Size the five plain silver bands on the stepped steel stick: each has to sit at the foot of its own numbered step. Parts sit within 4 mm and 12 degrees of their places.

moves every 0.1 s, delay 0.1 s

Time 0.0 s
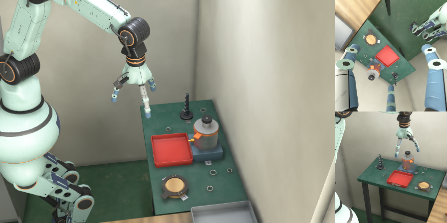C540 R471714517500600500459500591142t500418647i571541647m429541647e398632559

hold
B501498500
B504493500
B509487500
B513481500
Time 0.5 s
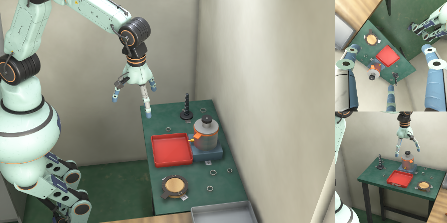C540 R474713515501600499459501591142t500418647i571541647m429541647e401632557

B516475500
B519471500
B521468501
B522466501
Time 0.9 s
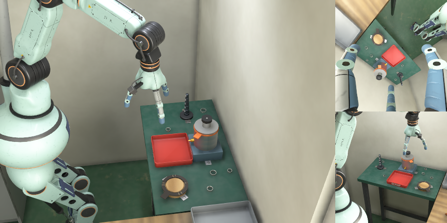C540 R486714507501600500459501591142t500418647i571541647m429541647e413632549

B521466500
B521468500
B519471500
B517473500
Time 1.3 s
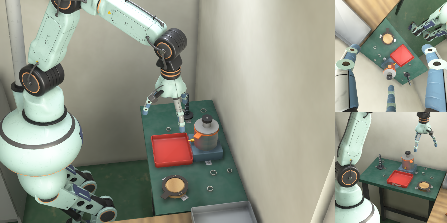C540 R501714498500600500459500591142t500418647i571541647m429541647e428632540

B515478500
B511484500
B506490500
hold
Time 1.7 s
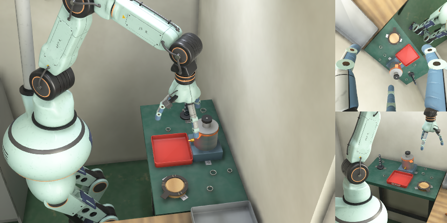C540 R509714493500600500459500591142t500418647i571541647m429541647e435632535

hold
hold
hold
hold
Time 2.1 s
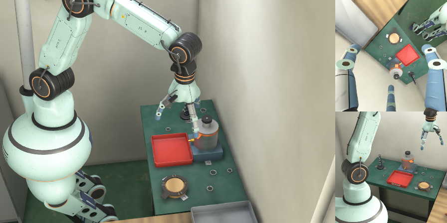C540 R508714493500600500459501591142t500418647i571541647m429541647e435632535

hold
hold
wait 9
R500500501t500501500i499500500m501500500
R501502506t500512500i490494500m510494500
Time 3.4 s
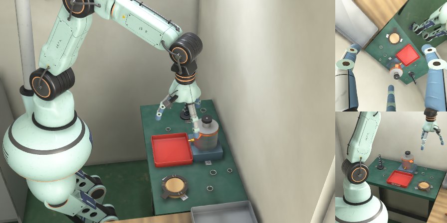C540 R509714493500600500459500591142t500418647i571541647m429541647e435632535

R503505513
R505509524t500511499i491495499m509495499
R507512533t500507499i491495499m509495499
R508514540t500506500i490495500m510495500
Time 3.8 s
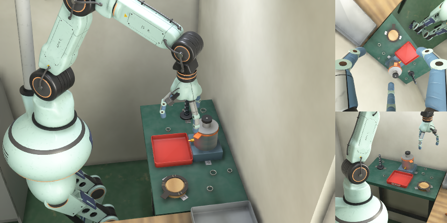C540 R511718503500600499459501591119t500433646i558534647m442534647e435631539

R509516544t500505500i490494500m510494500
R509517546t500505500i489494500m511494500
R509517545t500507500i490494500m510494500
R509517545t500508500i490494500m510494500
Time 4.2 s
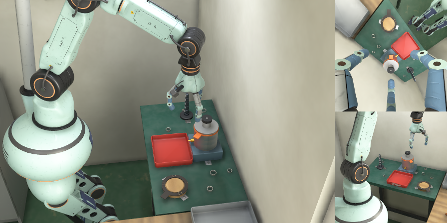C540 R515725522500600499459501591095t500440646i546527647m454526647e437632544

R509517545t500509500i490494496m510494496
R509516544t500509500i490494492m510494492
R509517545t500509500i489494488m511494488
R509517545t500510498i489494490m511494490
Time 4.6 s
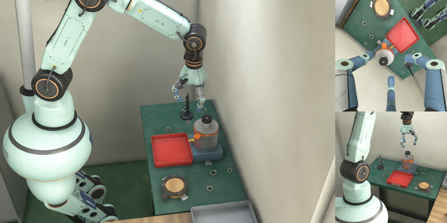C540 R519732542500600499459501591067t500451647i532519639m468519639e441634550

R509516545t500512493i492495494m508495494
R510517546t500512489i497498497m503498497
R510517544t500512489i498498499m502498499
R509517545t500511494i497498498m503498498
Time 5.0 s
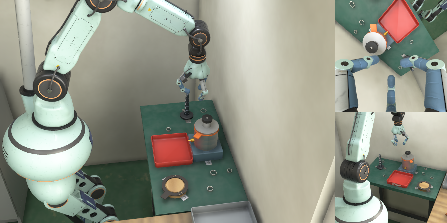C540 R524740562500600499459501591045t500466636i525515633m475514633e447638557

R509516545t500509500i488493494m512493494
R509517545t500497502i499500500m501500500
R509518546t500497498
R509517546t500499497
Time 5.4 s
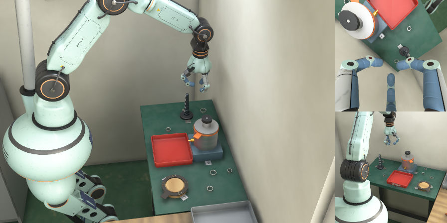C540 R528747582500600499459501591037t500469635i521512631m479512631e453644565

R509518545
R509523542t500502499
R508529537
R505536524t500501500
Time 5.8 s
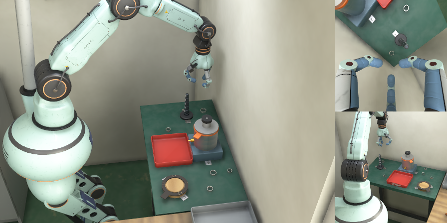C540 R532758601500600499459501591039t500471633i523514632m477514632e460654574

R502544513501500500500
R501548505
R501547501
R500544500
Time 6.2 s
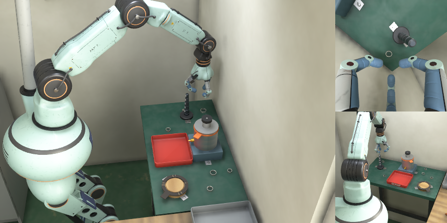C540 R533778604500600500459500591039t500472633i523514632m477514632e467665578

R499538500
R499527500
R500517499
R500507499
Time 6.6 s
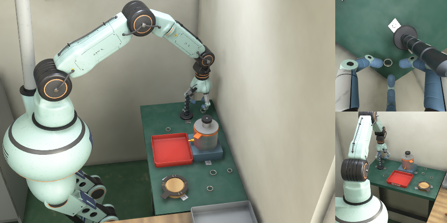C540 R533790604500600500459500591039t500472633i523514632m477514632e471672580

R500502500
hold
hold
R503503502
R506506503
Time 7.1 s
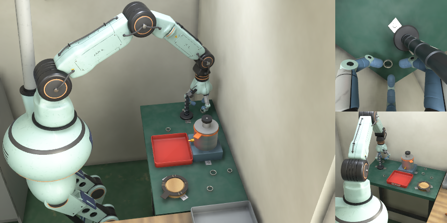C540 R533792605500600500459500591039t500472633i523514632m477514632e472673580

R509511505
R510514506
R507515505
R503515502t500505500i497498500m503498500
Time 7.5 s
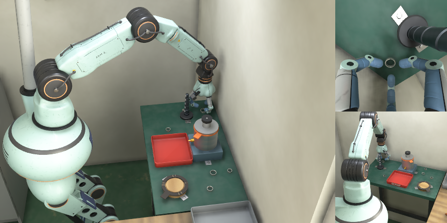C540 R537797607500600500459500591039t500472633i523514632m477514632e474680581

R500512501t500503499i497498499m503498499
R500509500t500504500i497498500m503498500
Rt500501499i498499499m502499499
Rt500501500i499499500m501499500
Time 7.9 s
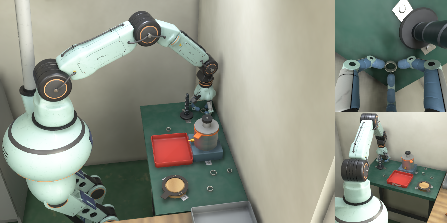C540 R537801607500600500459500591031t500476632i520512632m480512632e475683582

R500500500t500500499i498499499m502499499
Rt500503501i497498501m503498501
Rt500504501i497498501m503498501
Rt500504501i497498501m503498501
Rt500499500i501500500m504498500
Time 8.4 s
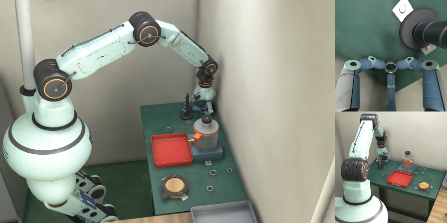C540 R537801607500600500459500591025t500479633i518510633m483510633e475683582

Rt500500499i499499499m501500499
Rt500502498i496498498m503498498
Rt500504498i495497497
Rm503498498
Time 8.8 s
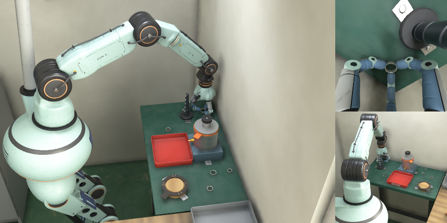C540 R537801607500600500459500591023t500479632i517510632m484509632e475683582

Ri496498498
hold
Rt500502499
hold
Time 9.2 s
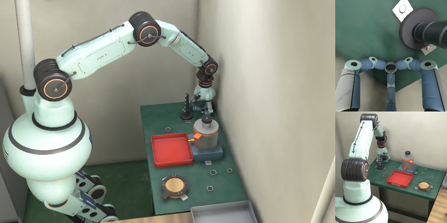C540 R537801607500600500459500591023t500480632i517510632m484509632e475683582

R500499500
R500492500
R500483500500501500500
R499471500500503500500
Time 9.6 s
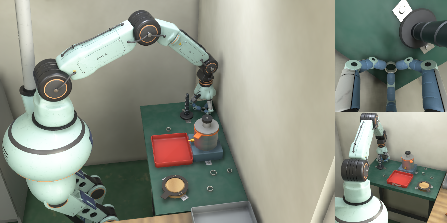C540 R537797607500600500459500591023t500480632i516510632m484509632e474681581

R497460499500504500500
R494452497500505500500
R489452495499505501500
R481454492499506501500t500503499i497497498m504498498
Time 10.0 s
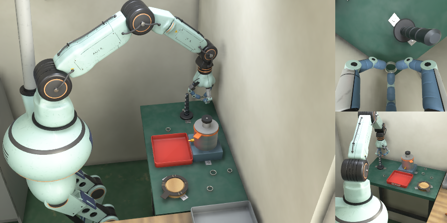C540 R534778606500600500466500594023t500480632i516510632m484509632e468666579

R474458489500506501500i496496498
R469467486500505501500m505497497
R468476485500504500500t500503498i495498497
R475489489500503500500
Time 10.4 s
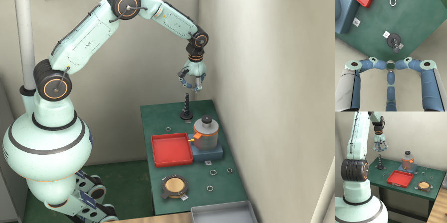C540 R522763600501600500474500596021t500480632i516508632m485509632e456650574

R485498494i496499497m503498498
R493502497t500502498i497499498m503499498
R498501499499500501500t500502499
hold
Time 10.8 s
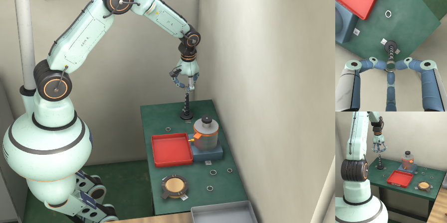C540 R517763598500600500475500597021t500480632i516509632m484509632e453647573

hold
R500505500
R500510500
R501514500
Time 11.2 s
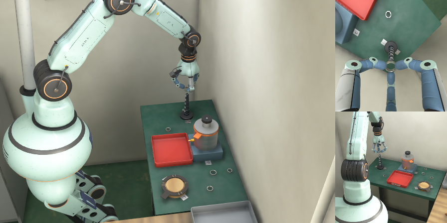C540 R517765598500600500475500597021t500480632i516509632m484509632e454648573

R500517500
R500520500
R500522501
R500525500
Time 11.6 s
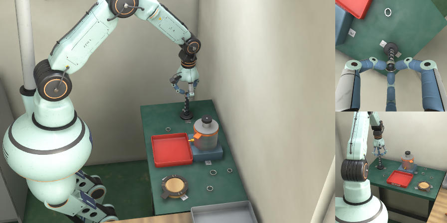C540 R517773599500600500475500597021t500480632i516509632m484509632e458652575

R500526500
R500526500
R500525500
R500522500
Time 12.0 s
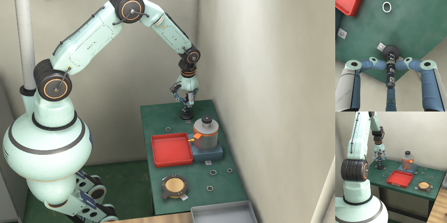C540 R518785599500600500475500597021t500480632i516509632m484509632e463659577

R500517500
R500513500
R500510500t500501499i498499499m502499499
R499506500t500501500i499500500m501500500
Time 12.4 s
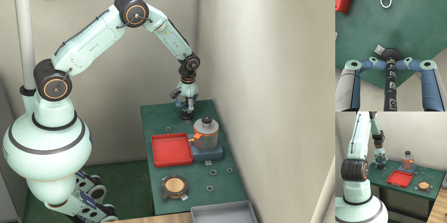C540 R518791599500600500475500597021t500480632i516509632m485509632e466663578

R499502500t500499500i501501500m499500500
Rt500497500i503502500m497502500
Rt500494500i505503500m495503500
Rt500494500i506503500m494504500
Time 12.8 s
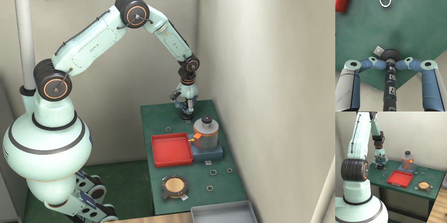C540 R517792599500600500475500597027t500477632i518511632m482510632e466663578

hold
Ri503502501
hold
Rm499500501
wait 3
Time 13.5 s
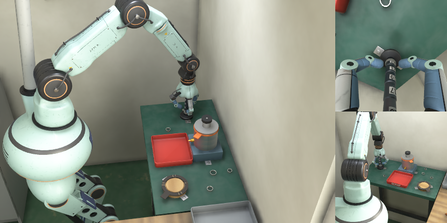C540 R517792599500600500475500597037t500473632i523513633m477513633e466663578

hold
R500492500
R500482500
R500470500
R501460499
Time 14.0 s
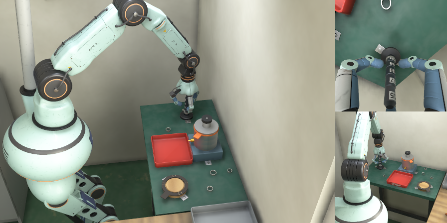C540 R517784599500600500475500597037t500473632i523513633m477513633e462658577

R502453495
R503452489
R507459475
R511470462
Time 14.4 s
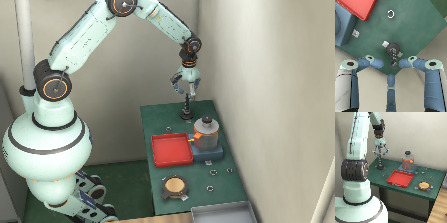C540 R519764593500600500475500597037t500473632i523513633m477513633e455647571

R513479455
R513484451
R513486450500500500500
R513486451
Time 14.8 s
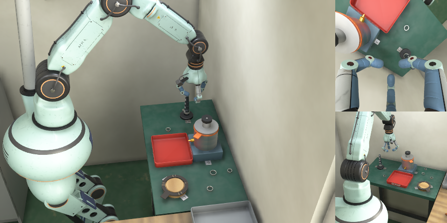C540 R524756572500600500475500597037t500473632i523513633m477513633e454644561

R514486450
R514487451
R514488450
R514492450
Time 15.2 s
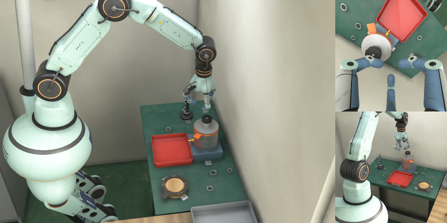C540 R530750549500600500475500597037t500473632i523513633m477513633e455644552

R513503450
R513514451
R512525455
R511531459
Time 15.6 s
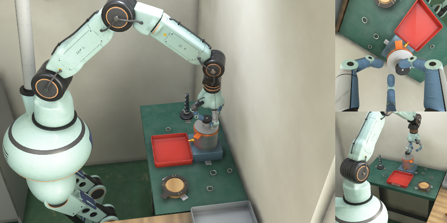C540 R535755528499600500475500597037t500473632i523513633m477513633e462650542

R510536463
R509540467
R506546477
R504550487
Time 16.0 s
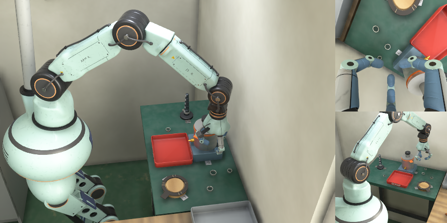C540 R539773514499600500475500597037t500473632i523513633m477513633e470662534

R502549495
R500543499500500499500
R499532501
R500519501
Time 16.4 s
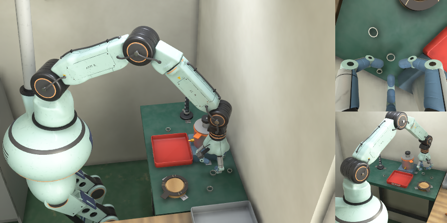C540 R539791512500600500475500597037t500473632i523513633m477513633e476673532

R500510500
hold
hold
hold
R500505500
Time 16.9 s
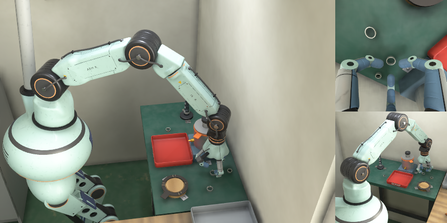C540 R539794512500600500475500597037t500473632i523513633m477513633e477675532

R499510500
R499515500
R500516500t500505501i496497500m505498500
R501514500
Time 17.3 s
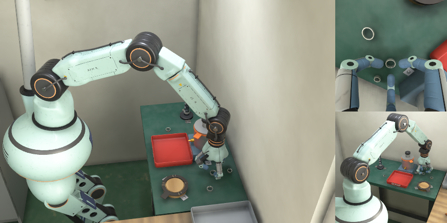C540 R539799512500600500475500597037t500473632i523513633m477513633e478678531

R500510500i496497500m505497500
R499505500t500504500i495497500m505497500
R499504500m504497500
Rt500503500i496498500m504498500
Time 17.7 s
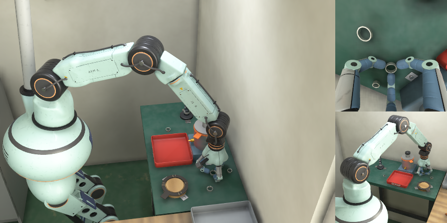C540 R539802512500600500475500597024t500479632i517510632m483510632e479680531

Rt500498500i499500500m501500500
Rt500500499i497498498m503498498
Rt500502498i495497497m505497497
R500502500
R500495500t500503499
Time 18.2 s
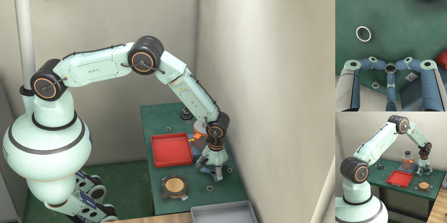C540 R539802512500600500475500597021t500480631i516509631m485509631e479680531

R500486500500501500500
R500471499500502500500
R499459499500502501500
R500452500500503500500
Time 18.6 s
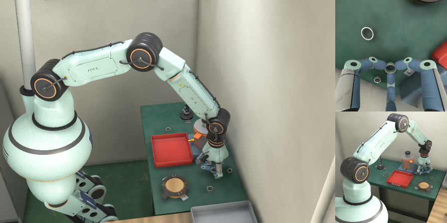C540 R539793512500600500477500597021t500480632i516509631m485508632e476672532

R500450502500503500500
R498448507500503501500
R496450514500503501500
R494457525500503500500
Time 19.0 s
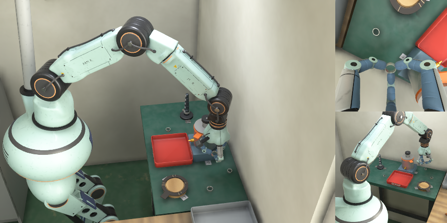C540 R539770514500600500481500598021t500480632i516509631m485508632e468659536

R492462533500503500500
R490466538500503501500
R489469541500503501500
R488477545501503501500
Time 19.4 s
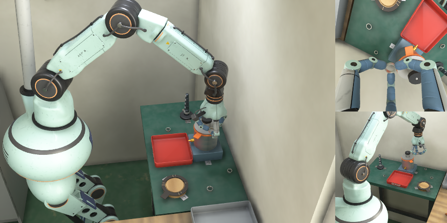C540 R535754529500600500486500599021t500480632i516509631m485508632e459648544

R487486548501503500500
R487498550500503500500
R487507550500503501500
R487512550501503501500
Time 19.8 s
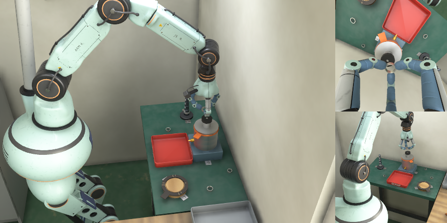C540 R530750551500600499491501600021t500480632i516509631m485508632e454644554

R487514549501503500500
R487513549500503500500
R487513549500503500500
R486513550501503500500
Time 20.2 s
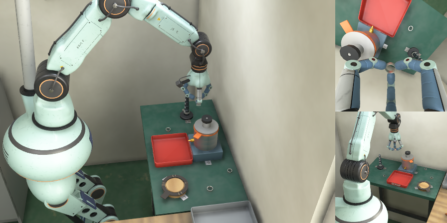C540 R524756573500600499495501600021t500480632i516509631m485508632e454644563

R487513548501503500500
R488513544500503500500
R490514537500502500500
R493513525501501500500
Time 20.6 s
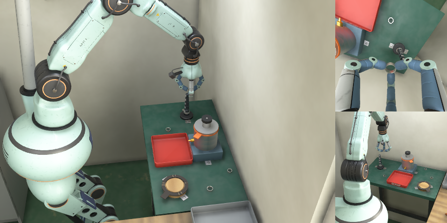C540 R519761593500600499500501600021t500480632i516509631m485508632e454647571

R496511514501501500500
R499506506
R500502501
Ri496497498m504497498
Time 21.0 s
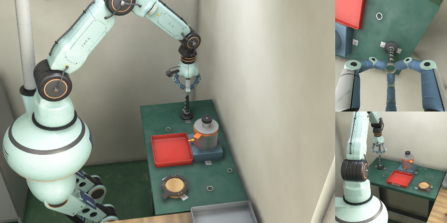C540 R518765599500600500501500600021t500480632i516509631m485508632e455648573

hold
R500501500
R500506500
R500512501
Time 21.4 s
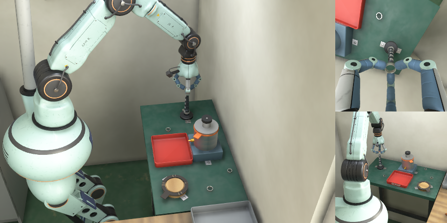C540 R517766599500600500501500600021t500480632i516508632m485508632e455649574

R501516501
R501519500
R500524499
R500527500
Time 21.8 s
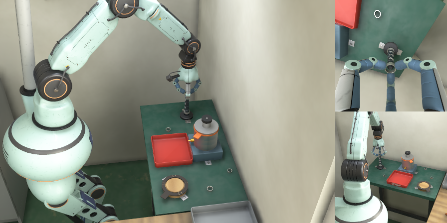C540 R518774599500600500501500600021t500480632i516508632m485508632e459653575

R499527500
R500525500
R500520500
R500517500
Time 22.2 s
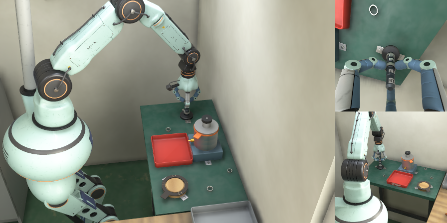C540 R518785599500600500501500600021t500480632i516508632m485508632e463659577

R500514500
R499512500t500502499i497498498m503498498
R499506500t500501500i499499500m501499500
Rt500499500i501501500m499500500
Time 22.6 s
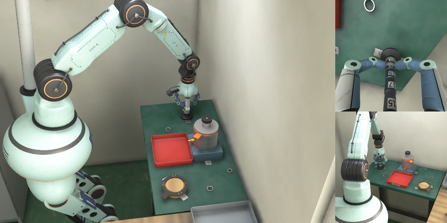C540 R518791599500600500501500600021t500480632i516508632m484508632e465662578

R500500499t500497500i503502500m498502500
Rt500495500i505503500m496503500
Ri504502500
Rt500498500i503502500m496502500
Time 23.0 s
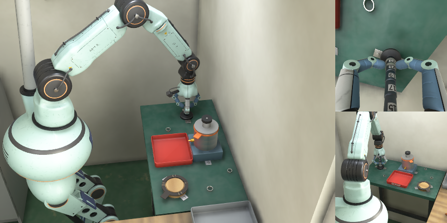C540 R518791599500600500501500600029t500476632i519510632m481510632e465662578

hold
Ri501501500m498501500
Rm499501500
hold
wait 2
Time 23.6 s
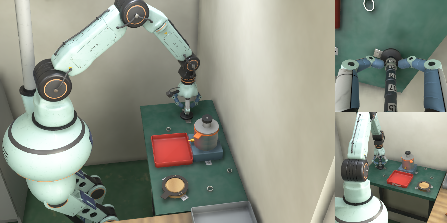C540 R518791599500600500501500600034t500475633i522512633m478512632e465662578

Rt500500501i501501501
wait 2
R500492500
R500482500
R500469500
R500459499
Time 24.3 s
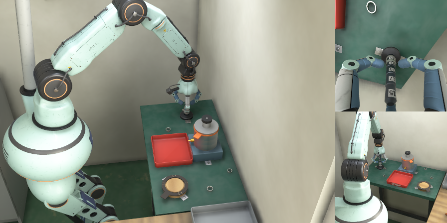C540 R518783599500600500501500600035t500475633i522513633m478512632e462657576

R501453494
R503452487
R505462472
R507475458
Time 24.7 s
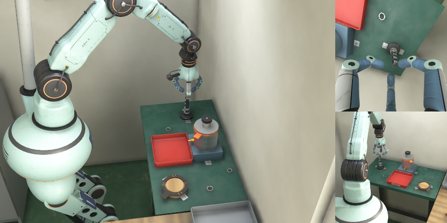C540 R519764592501600500501500600035t500475633i522513633m478512632e454647570

R509483451
R510486449
R510487448
R509488448
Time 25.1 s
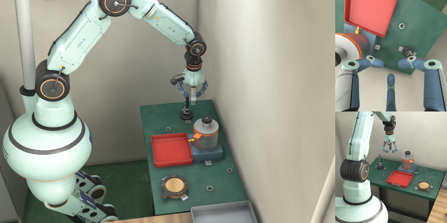C540 R522757570500600500501500600035t500475633i522513633m478512632e453643560

R509488447
R509488447
R509489448
R509489449
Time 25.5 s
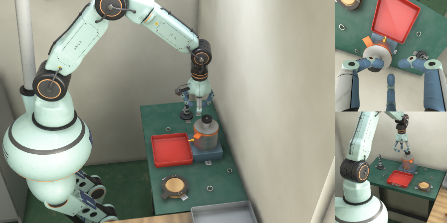C540 R526752546500600500501500600035t500475633i522513633m478512632e453642551

R509491448
R510496447
R509507449
R509519451
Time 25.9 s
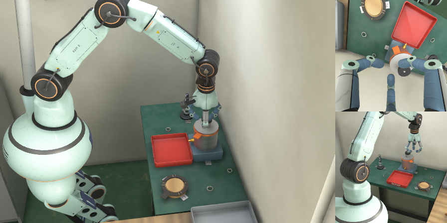C540 R530750523500600500501500600035t500475633i522513633m478512632e456645541

R508528455
R507533458
R506535460
R507538460
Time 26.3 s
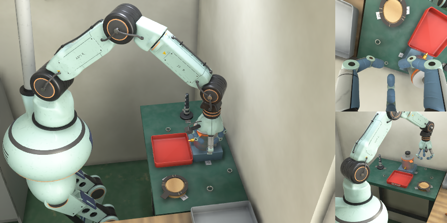C540 R533764504500600500501500600035t500475633i522513633m478512632e464656530

R506542468
R504546477
R502547487
R501543496
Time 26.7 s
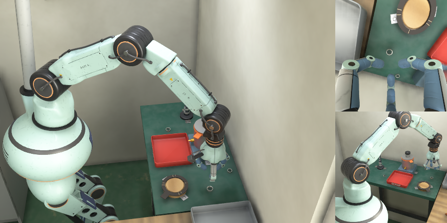C540 R534784493499600500501500600035t500475633i522513633m478512632e472669522

R500531500
R499520500
R500510500
hold
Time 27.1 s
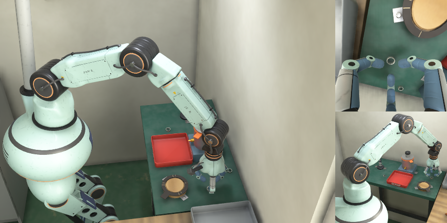C540 R534794493500600500501500600035t500475633i522513633m478512632e474675521

hold
hold
R500505500
R500511501
R500515501
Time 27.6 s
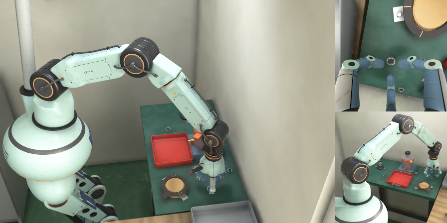C540 R534795493500600500501500600035t500475633i522513633m478512632e475677521

R500516500t500505500i495497500m504498500
R500514500
R500510500t500505500
R500505500t500504500i495497500m504498500
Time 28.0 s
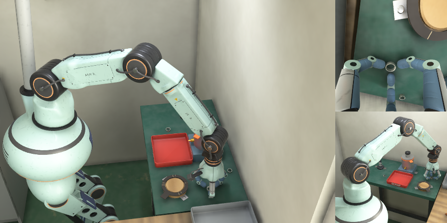C540 R535801493500600500501500600027t500479633i518510633m481511632e477681521

R500504500i496498500m504498500
Rt500503500i496498500
Rt500500501i500500501m500500501
Rt500500499i498499499m502499499
Rt500502498i495497497m505497497
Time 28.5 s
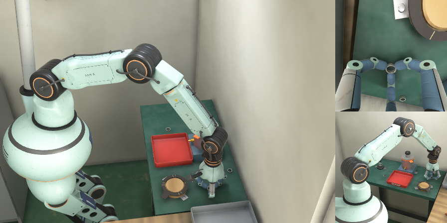C540 R535802493500600500501500600020t500482632i515509632m484509632e477681521

R500502500
R500496501
R499487503
R498473508500498500500
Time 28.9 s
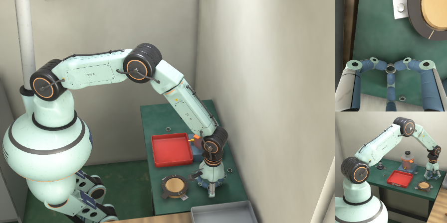C540 R535799493500600500501500600019t500482631i515508631m485509631e476679521

R497464514
R497458520501498500500
R496456524501497501500
R495455527500497501500
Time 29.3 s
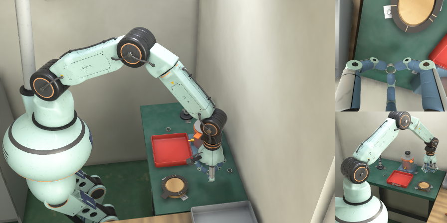C540 R533782502500600500497500600019t500482631i515508631m485509631e470665527

R495456528500497501500
R495457529500497500500
R495458530500497500500
R495461534501497501500
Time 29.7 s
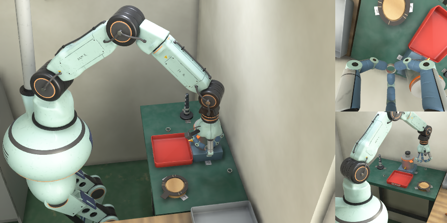C540 R531763515501600499493501600019t500482631i515508631m485509631e462652536

R494466537501497501500
R493474542500497501500
R492481546500497501500
R492490548501497500500
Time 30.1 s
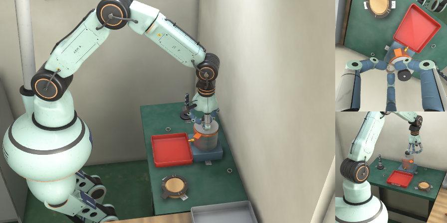C540 R528750533500600500488500599019t500482631i515508631m485509631e455644545

R491497550501498500500
R491502551500498500500
R492505550500497500500
R491507550501497501500
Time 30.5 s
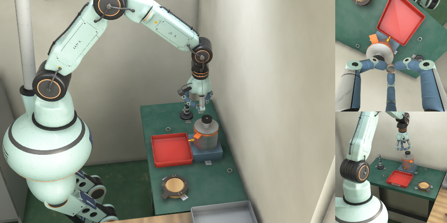C540 R525751555500600499484501599019t500482631i515508631m485509631e451641554

R491507550501497500500
R491507550500497500500
R491508550500497500500
R491510551501497500500
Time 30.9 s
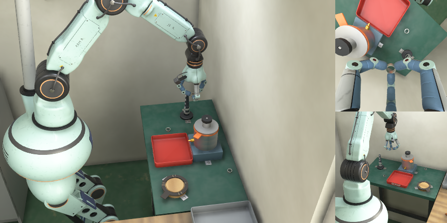C540 R521754578500600499480501598019t500482631i515508631m485509631e451642563

R492513548501497500500
R493517541
R494521533501498500500
R497519520501498500500
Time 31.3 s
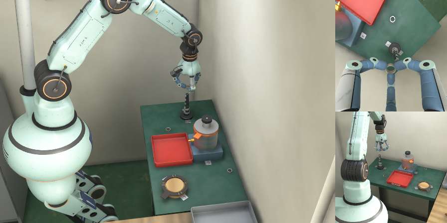C540 R518761596500600500476500597019t500482631i515508631m485509631e453646572

R499516509
R499508502
R499503500
hold
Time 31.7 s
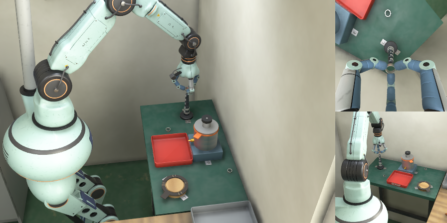C540 R517766599500600500475500597019t500482631i515508631m485509631e455648573

hold
R500504500
R499509500
R499514500
R499516500
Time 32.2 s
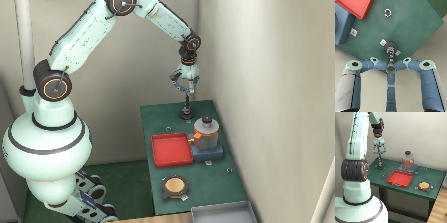C540 R517768599500600500475500597019t500482631i515508631m485509631e456650574

R500519500
R500521500
R500521500
R500519500
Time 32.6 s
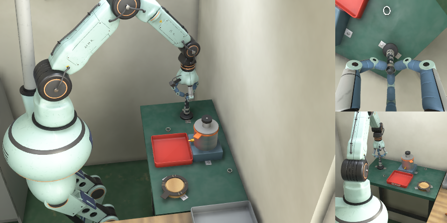C540 R517777599500600500475500597019t500482631i514508631m485509631e460654576

R500515500i496497498m504497498
R500513500
R499512500
R499510500t500502499i497498498m503498498
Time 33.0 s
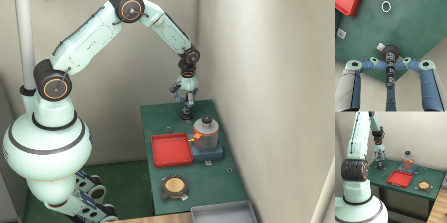C540 R517783599500600500475500597019t500482632i514507631m484508631e462658577

R500506500t500501500i499500500m501499500
Rt500499500i501501500m499501500
Rt500497500i503502500m498502500
Rt500495500i505502500m496503500
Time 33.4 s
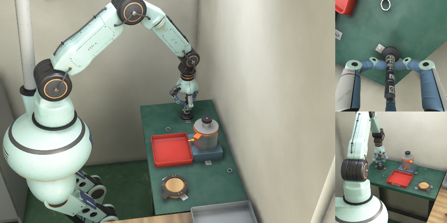C540 R517786599500600500475500597021t500480632i515508632m483508632e463659577

Ri504502500
Rt500498500i504502500
Rt500499500i503502500m499501500
Ri502502501
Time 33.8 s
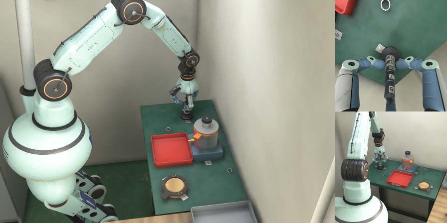C540 R517786599500600500475500597030t500476632i520510632m480511632e463659577

Rm499501501
hold
hold
Rt500500501m500501500
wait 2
R500493500500498500500
R500485500500496500500
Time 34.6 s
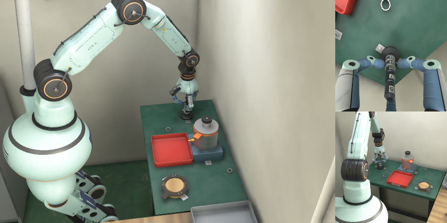C540 R517785599500600500474500597032t500476633i521512633m479512633e463658577

R500473500500492500500
R499465500500489500500
R499460499500487500500
R498461498500485500500
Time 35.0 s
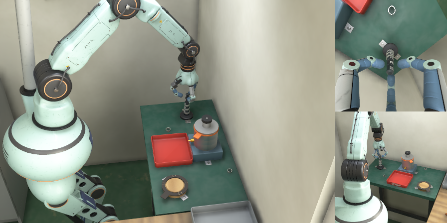C540 R517770599500600500460500592032t500476633i521512633m479512633e456650574

R495472494500483500500
R490487488500484501500
R485505482500484501500
R482521478500484500500
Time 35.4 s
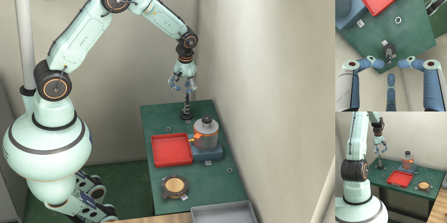C540 R513764594500600501438499579033t500476633i521512633m479512633e451644571

R479530475499484500500
R478533474499484500500
R477535473500484500500
R478535474500484500500
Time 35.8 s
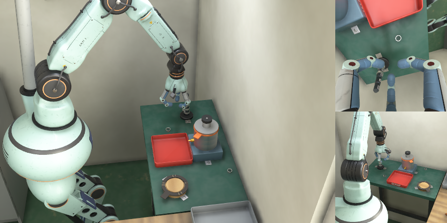C540 R503778582500600500421500561033t500476633i521512633m479512633e454646568

R482534478500486500500
R486532484500488500500
R492525491500491500500
R497516497500495500500
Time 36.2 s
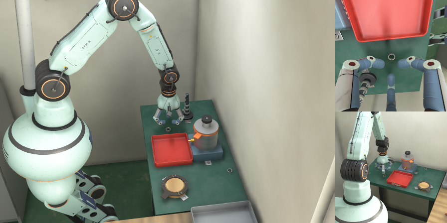C540 R497792575500600500411500545032t500476633i521512633m479512633e460651567

R499508499
R500502500500499500500
hold
hold
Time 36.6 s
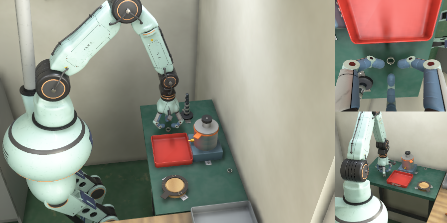C540 R497794575500600500410500543032t500476633i521512633m479512633e461652567

R500505500
R500511500
R500515501
R500516501t500505500i496498500m504497500
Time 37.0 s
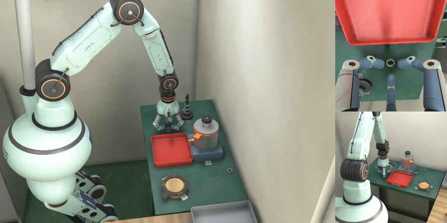C540 R496798575500600500410499543032t500476633i521512633m479512633e463655568

R500514500
R500510500t500505500i495498500m504497500
R500506500t500504500i495498500m505498500
Ri496498500m504498500
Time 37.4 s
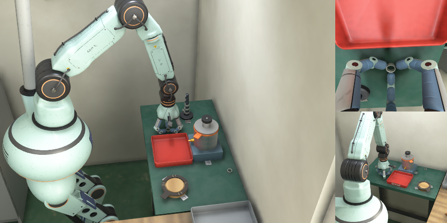C540 R497802575500600500410500543022t500481632i516509632m483509632e466658569

Rt500503500i496498500m504498500
Rt500498500i500499500m500499500
Rt500500499i498498498m502498498
Rt500502498i495497497m505497497
R500502500m505498498
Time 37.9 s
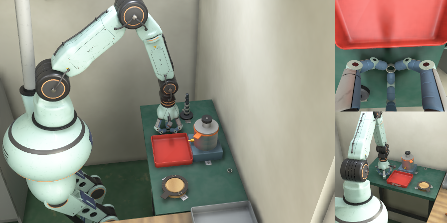C540 R497802575500600500410500543018t500482631i514508631m485508631e466659569

R500495500500502500500i496498499
R500486500500503500500
R500473500500505500500
R501463501500508500500
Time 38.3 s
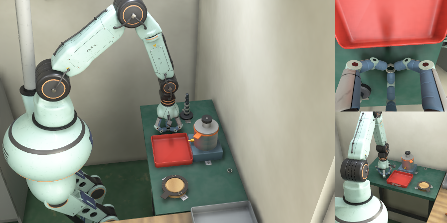C540 R497798575500600500411500546017t500482631i514508632m486508632e462654568

R504457505499509500500
R508454509499511501500
R514456516500512501500
R519462522500511500500
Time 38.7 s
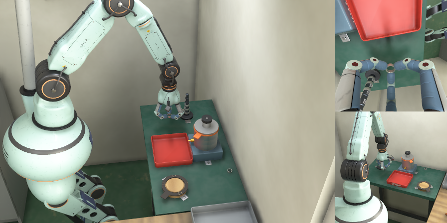C540 R499779578500600500419500559017t500482631i514508632m486508632e451643566

R525470529500511500500
R528479533500511500500
R528486532500510500500
R525491529500508500500
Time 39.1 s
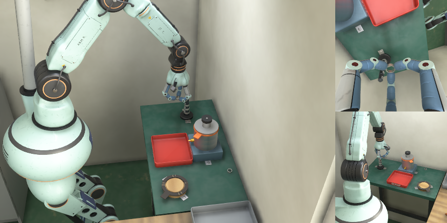C540 R510766591500600499431500572017t500482631i514508632m486508632e452645571

R517498521501506500500
R510502512501504500500
R505502505
hold
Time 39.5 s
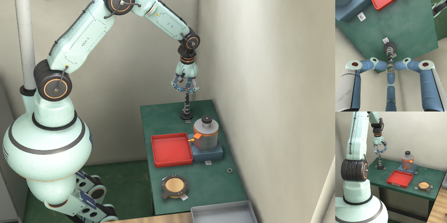C540 R517765599500600500437500577017t500482631i514508632m486508632e455648573

hold
Rt500502500i496498497m503497498
R500501500
R500505500
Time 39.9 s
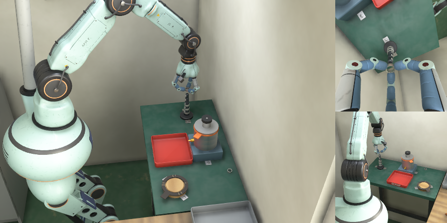C540 R517765599500600500437500577017t500482632i514508632m486507632e455648573

R499509499
R499513499
R500515500
R501516500
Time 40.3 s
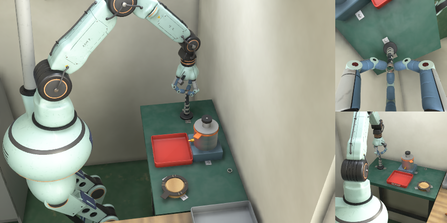C540 R517770598500600500436500577017t500482632i513507631m486507632e457651574

R500517500
R500515500
R499514500t500503498i497498499
R500511500
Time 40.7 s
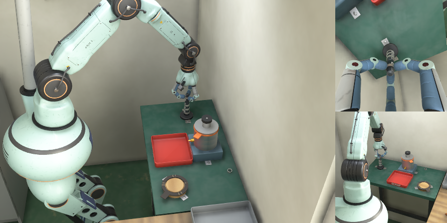C540 R517777599500600500436500577017t500482632i513507631m485507631e460654575

R500510499t500502499i498498499m503499499
R500506499t500501500i499499499m501500500
Rt500499501i501501500m499500500
R500500500t500496500i503502499m497501499
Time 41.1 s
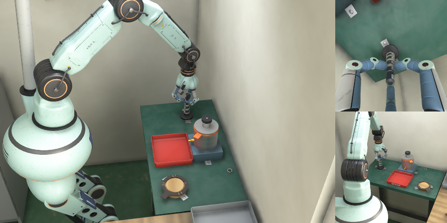C540 R517780598500600500436500577018t500482632i514508632m485507632e461656576

Rt500494500i504503499m496502499
Rt500496500
Ri503502501
Ri503501501m498502501
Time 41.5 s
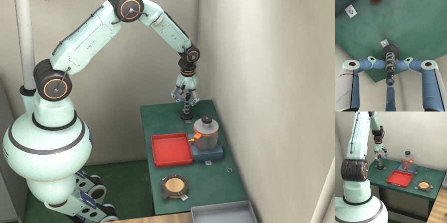C540 R517780598500600500436500577027t500477632i517510631m481509631e461656576

Ri502501501m499502501
Ri502501501
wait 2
R500492500
R500483500500500499500
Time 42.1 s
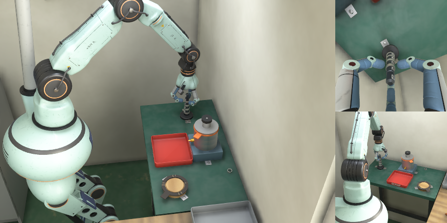C540 R517779598500600500436500577030t500476633i520512632m480511632e460655576

R499471500
R499462498500500499500
R503457491500500498500
R506459481500500498500
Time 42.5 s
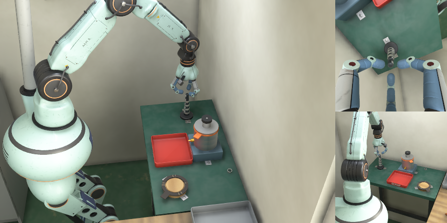C540 R518764597503600500436501577030t500476633i520512632m480511632e453647572

R510470468501500498500
R513481457501500498500
R516488451500500498500
R516491451500501498500
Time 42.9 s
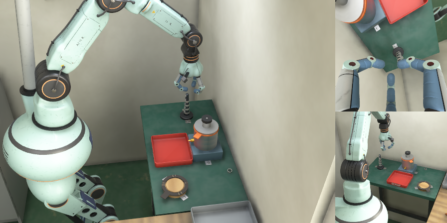C540 R523754579506600501436503577030t500476633i520512632m480511632e450641563

R515492451500500497500
R515491450500500497500
R515491450500500498500
R516493450500500498500
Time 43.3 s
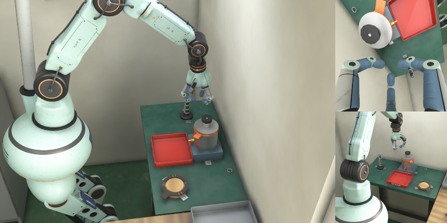C540 R529749557509600502437504577030t500476633i520512632m480511632e450641554

R516497451500500498500
R515501452499500497500
R514511453499500497500
R514521455500500497500
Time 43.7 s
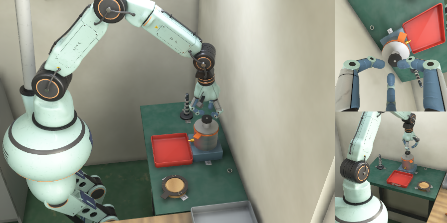C540 R536751536513599502437507577030t500476633i520512632m480511632e455644546

R513529458
R512532461500500498500
R514536466500501497500
R515541472500501497500
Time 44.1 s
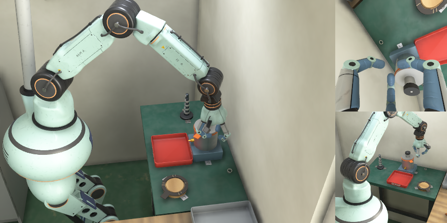C540 R542765518516599503437508578030t500476633i520512632m480511632e463653537

R518545483500500497500
R520546494500500497500
R518543501500500497500
R516539503500500497500
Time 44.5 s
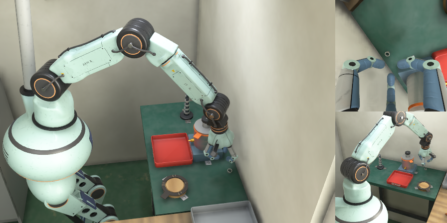C540 R550784514519598504437509577030t500476633i520512632m480511632e473668532

R512529503
R508518503
R504508502
hold
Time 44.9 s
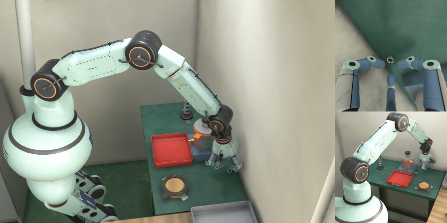C540 R554793514521598504438510578030t500476633i520512632m480511632e477676532

R500500500500500499500
hold
hold
R501505500
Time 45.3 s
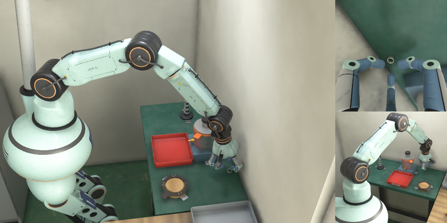C540 R554793514522598503438511578030t500476633i520512632m480511632e477675532

R501510500
R502514501
R503515501t500506500i496498500m504498500
R503514500
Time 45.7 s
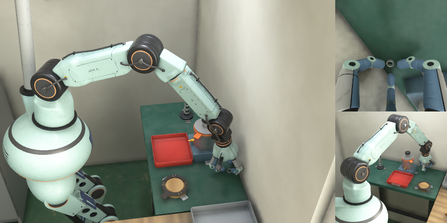C540 R555799515521598504438511578029t500478633i520511632m481511632e479680531

R502509500i496498500
R501505500t500499500i499500500m501500500
Rt500501498i498498499m503498498
R497503499499500504500t500503498i496497498m505497497
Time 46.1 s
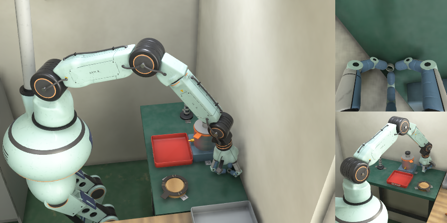C540 R555801515521598504438511578021t500481632i516509631m484509632e480682531

R493503496499500507500
R488502494498500510500i498499500m503499499
R486503493498500512500t500501500m502499500
R488504494498500511500i501501500m501499500
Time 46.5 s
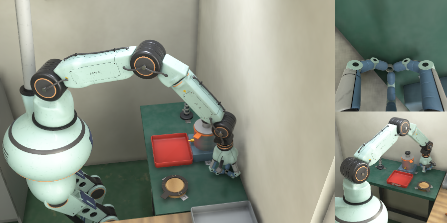C540 R551801513508600501437504577016t500483631i512507630m486509631e481685531

R491503495498500508500t500499500m500499500
R495502497499500505500m500499500
R498502499
hold
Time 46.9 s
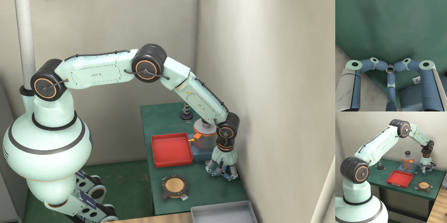C540 R548802511500600500437500577017t500482631i513508630m486509631e482687531

hold
Rt500499502i499499503m498501502
hold
Ri498499502
Ri497498501
R500503500i497498501
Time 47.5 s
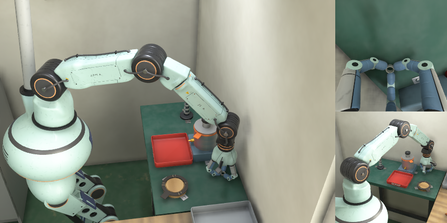C540 R548802511500600500437500577017t500482632i512507632m485509632e482687531

Rt500501500i500499500m501500500
Rt500503499i498499498m503498498
Rt500504498i497498497m505497497
Rt500503499
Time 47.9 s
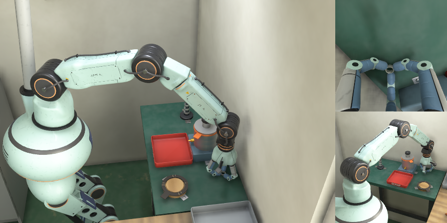C540 R548802511500600500437500577015t500483631i511506631m485508631e482687531

hold
Rm504498499
hold
hold
R500495500
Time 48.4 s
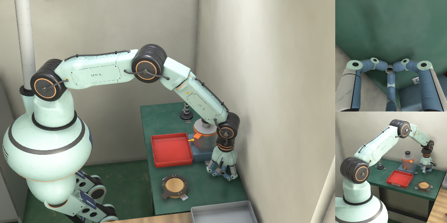C540 R548802511500600500437500577014t500483631i511506631m486508631e482687531

R500485500
R500471500t500503499m503497498
R499460501i497499499
R498453505
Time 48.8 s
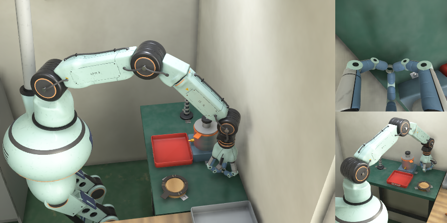C540 R548793511500600500437500577015t500483632i511506631m486508632e479679531

R496450510
R494452518
R491455526
R489458531
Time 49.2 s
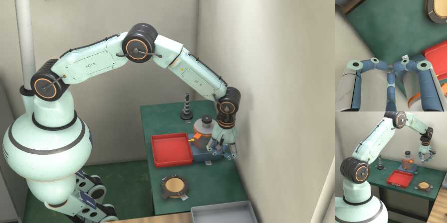C540 R546772517500600500437500577015t500483632i511507631m486508632e472664537

R488459532
R488462533
R487464535
R485475541
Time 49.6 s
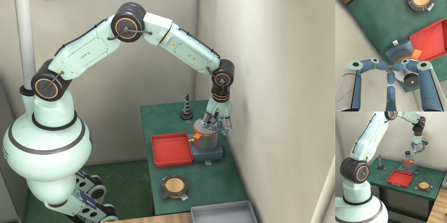C540 R541754532500600500437501577015t500483632i511507631m486508632e463652545

R484487545
R483500547
R482508548
R483512548
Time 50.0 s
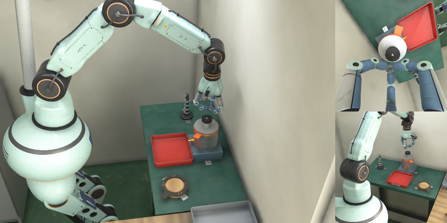C540 R534750552500600499437500577015t500483632i511507631m486508632e457646554

R483513548
R482513547
R482512547
R483512548
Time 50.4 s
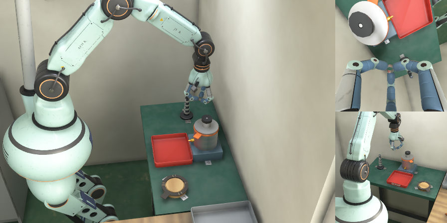C540 R526756573500600499437500577015t500483632i511507631m486508632e455645563

R483513548
R484513542
R486514535
R491513524
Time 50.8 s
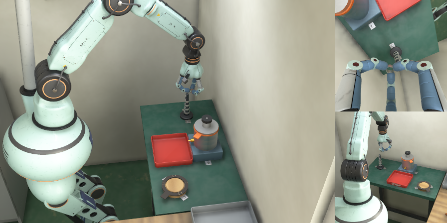C540 R519762593500600500437500577015t500483632i511507631m486508632e454647571

R496511513
R499506505
hold
hold
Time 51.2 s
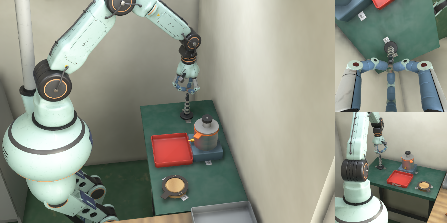C540 R517766598500600500437500577015t500483632i511507631m486508632e455648573

hold
R499505500
R498511500
R499512500
R500511500
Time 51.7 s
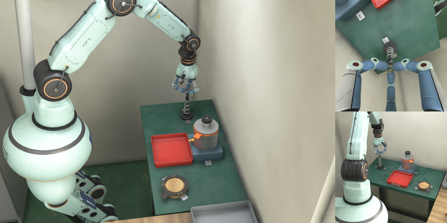C540 R517769598500600500437500577015t500483632i511507631m486508632e456650574

R500511499
R500511499
R500510500
R500508500i498498499m503498498
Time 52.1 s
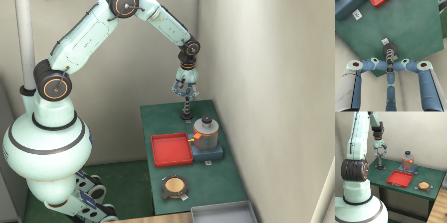C540 R517773598500600500437500577015t500483632i511507631m486508632e458652575

R500505500t500501500i499499500m501499500
Rt500499500i501501500m499501500
Rt500497500i503502500m497502500
Rt500495500i504503500m496502500
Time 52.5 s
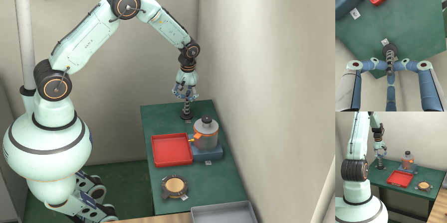C540 R517775598500600500437500577017t500482632i512507632m485509632e459653575

Rt500494500i508504500m494503500
Rt500496500m497502500
Rm498501500
Ri502501501
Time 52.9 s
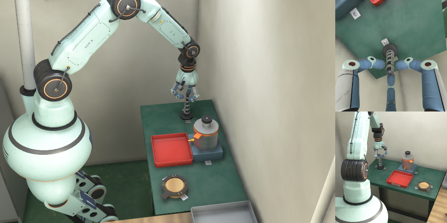C540 R517775598500600500437500577029t500476632i519511632m480511632e459653575

Ri501501501m500500501
hold
hold
R500494500
R500486500t500495501i506503500m495503500
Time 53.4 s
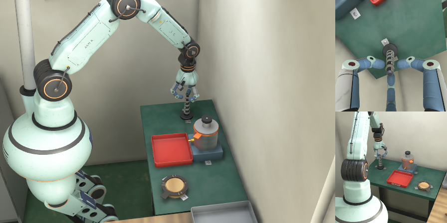C540 R517774598500600500437500577031t500476632i520512633m480511633e458652575

R499476500t500490505i516509511m485509511
R499467500t500483512i518510513m482510513
R496462498t500483513i514508511m486508511
R491460496
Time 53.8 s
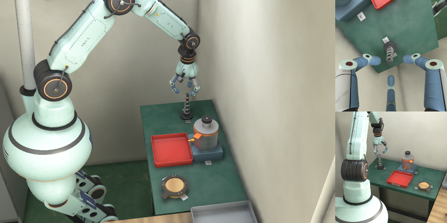C540 R516761598500600500437500577068t500460643i537521645m463521645e452646572

R479468491
R469479487
R467489486
R470496487
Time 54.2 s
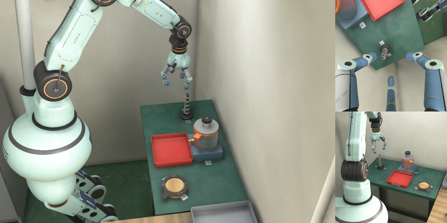C540 R504750593500600500437500577075t500455647i539523646m461522646e440636567

R477499491
R485499494
R493499497
hold
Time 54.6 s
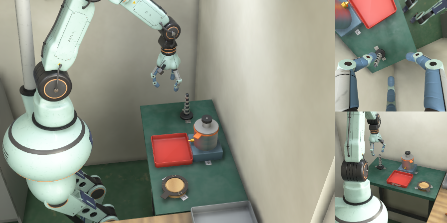C540 R497750590500600500437500577075t500455647i539523646m461522646e435632565

hold
hold
hold
hold
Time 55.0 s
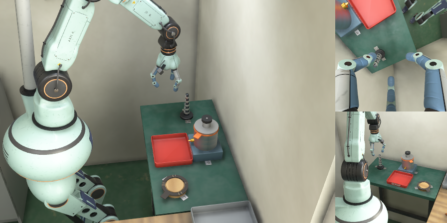C540 R497750590500600500437500577075t500455647i539523646m461522646e435632565

hold
hold
hold
hold
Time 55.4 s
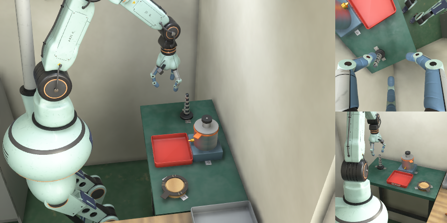C540 R497750590500600500437500577075t500455647i539523646m461522646e435632565

hold
hold
hold
hold
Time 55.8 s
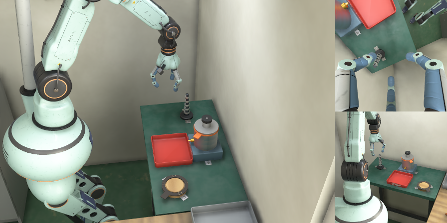C540 R497750590500600500437500577075t500455647i539523646m461522646e435632565

done
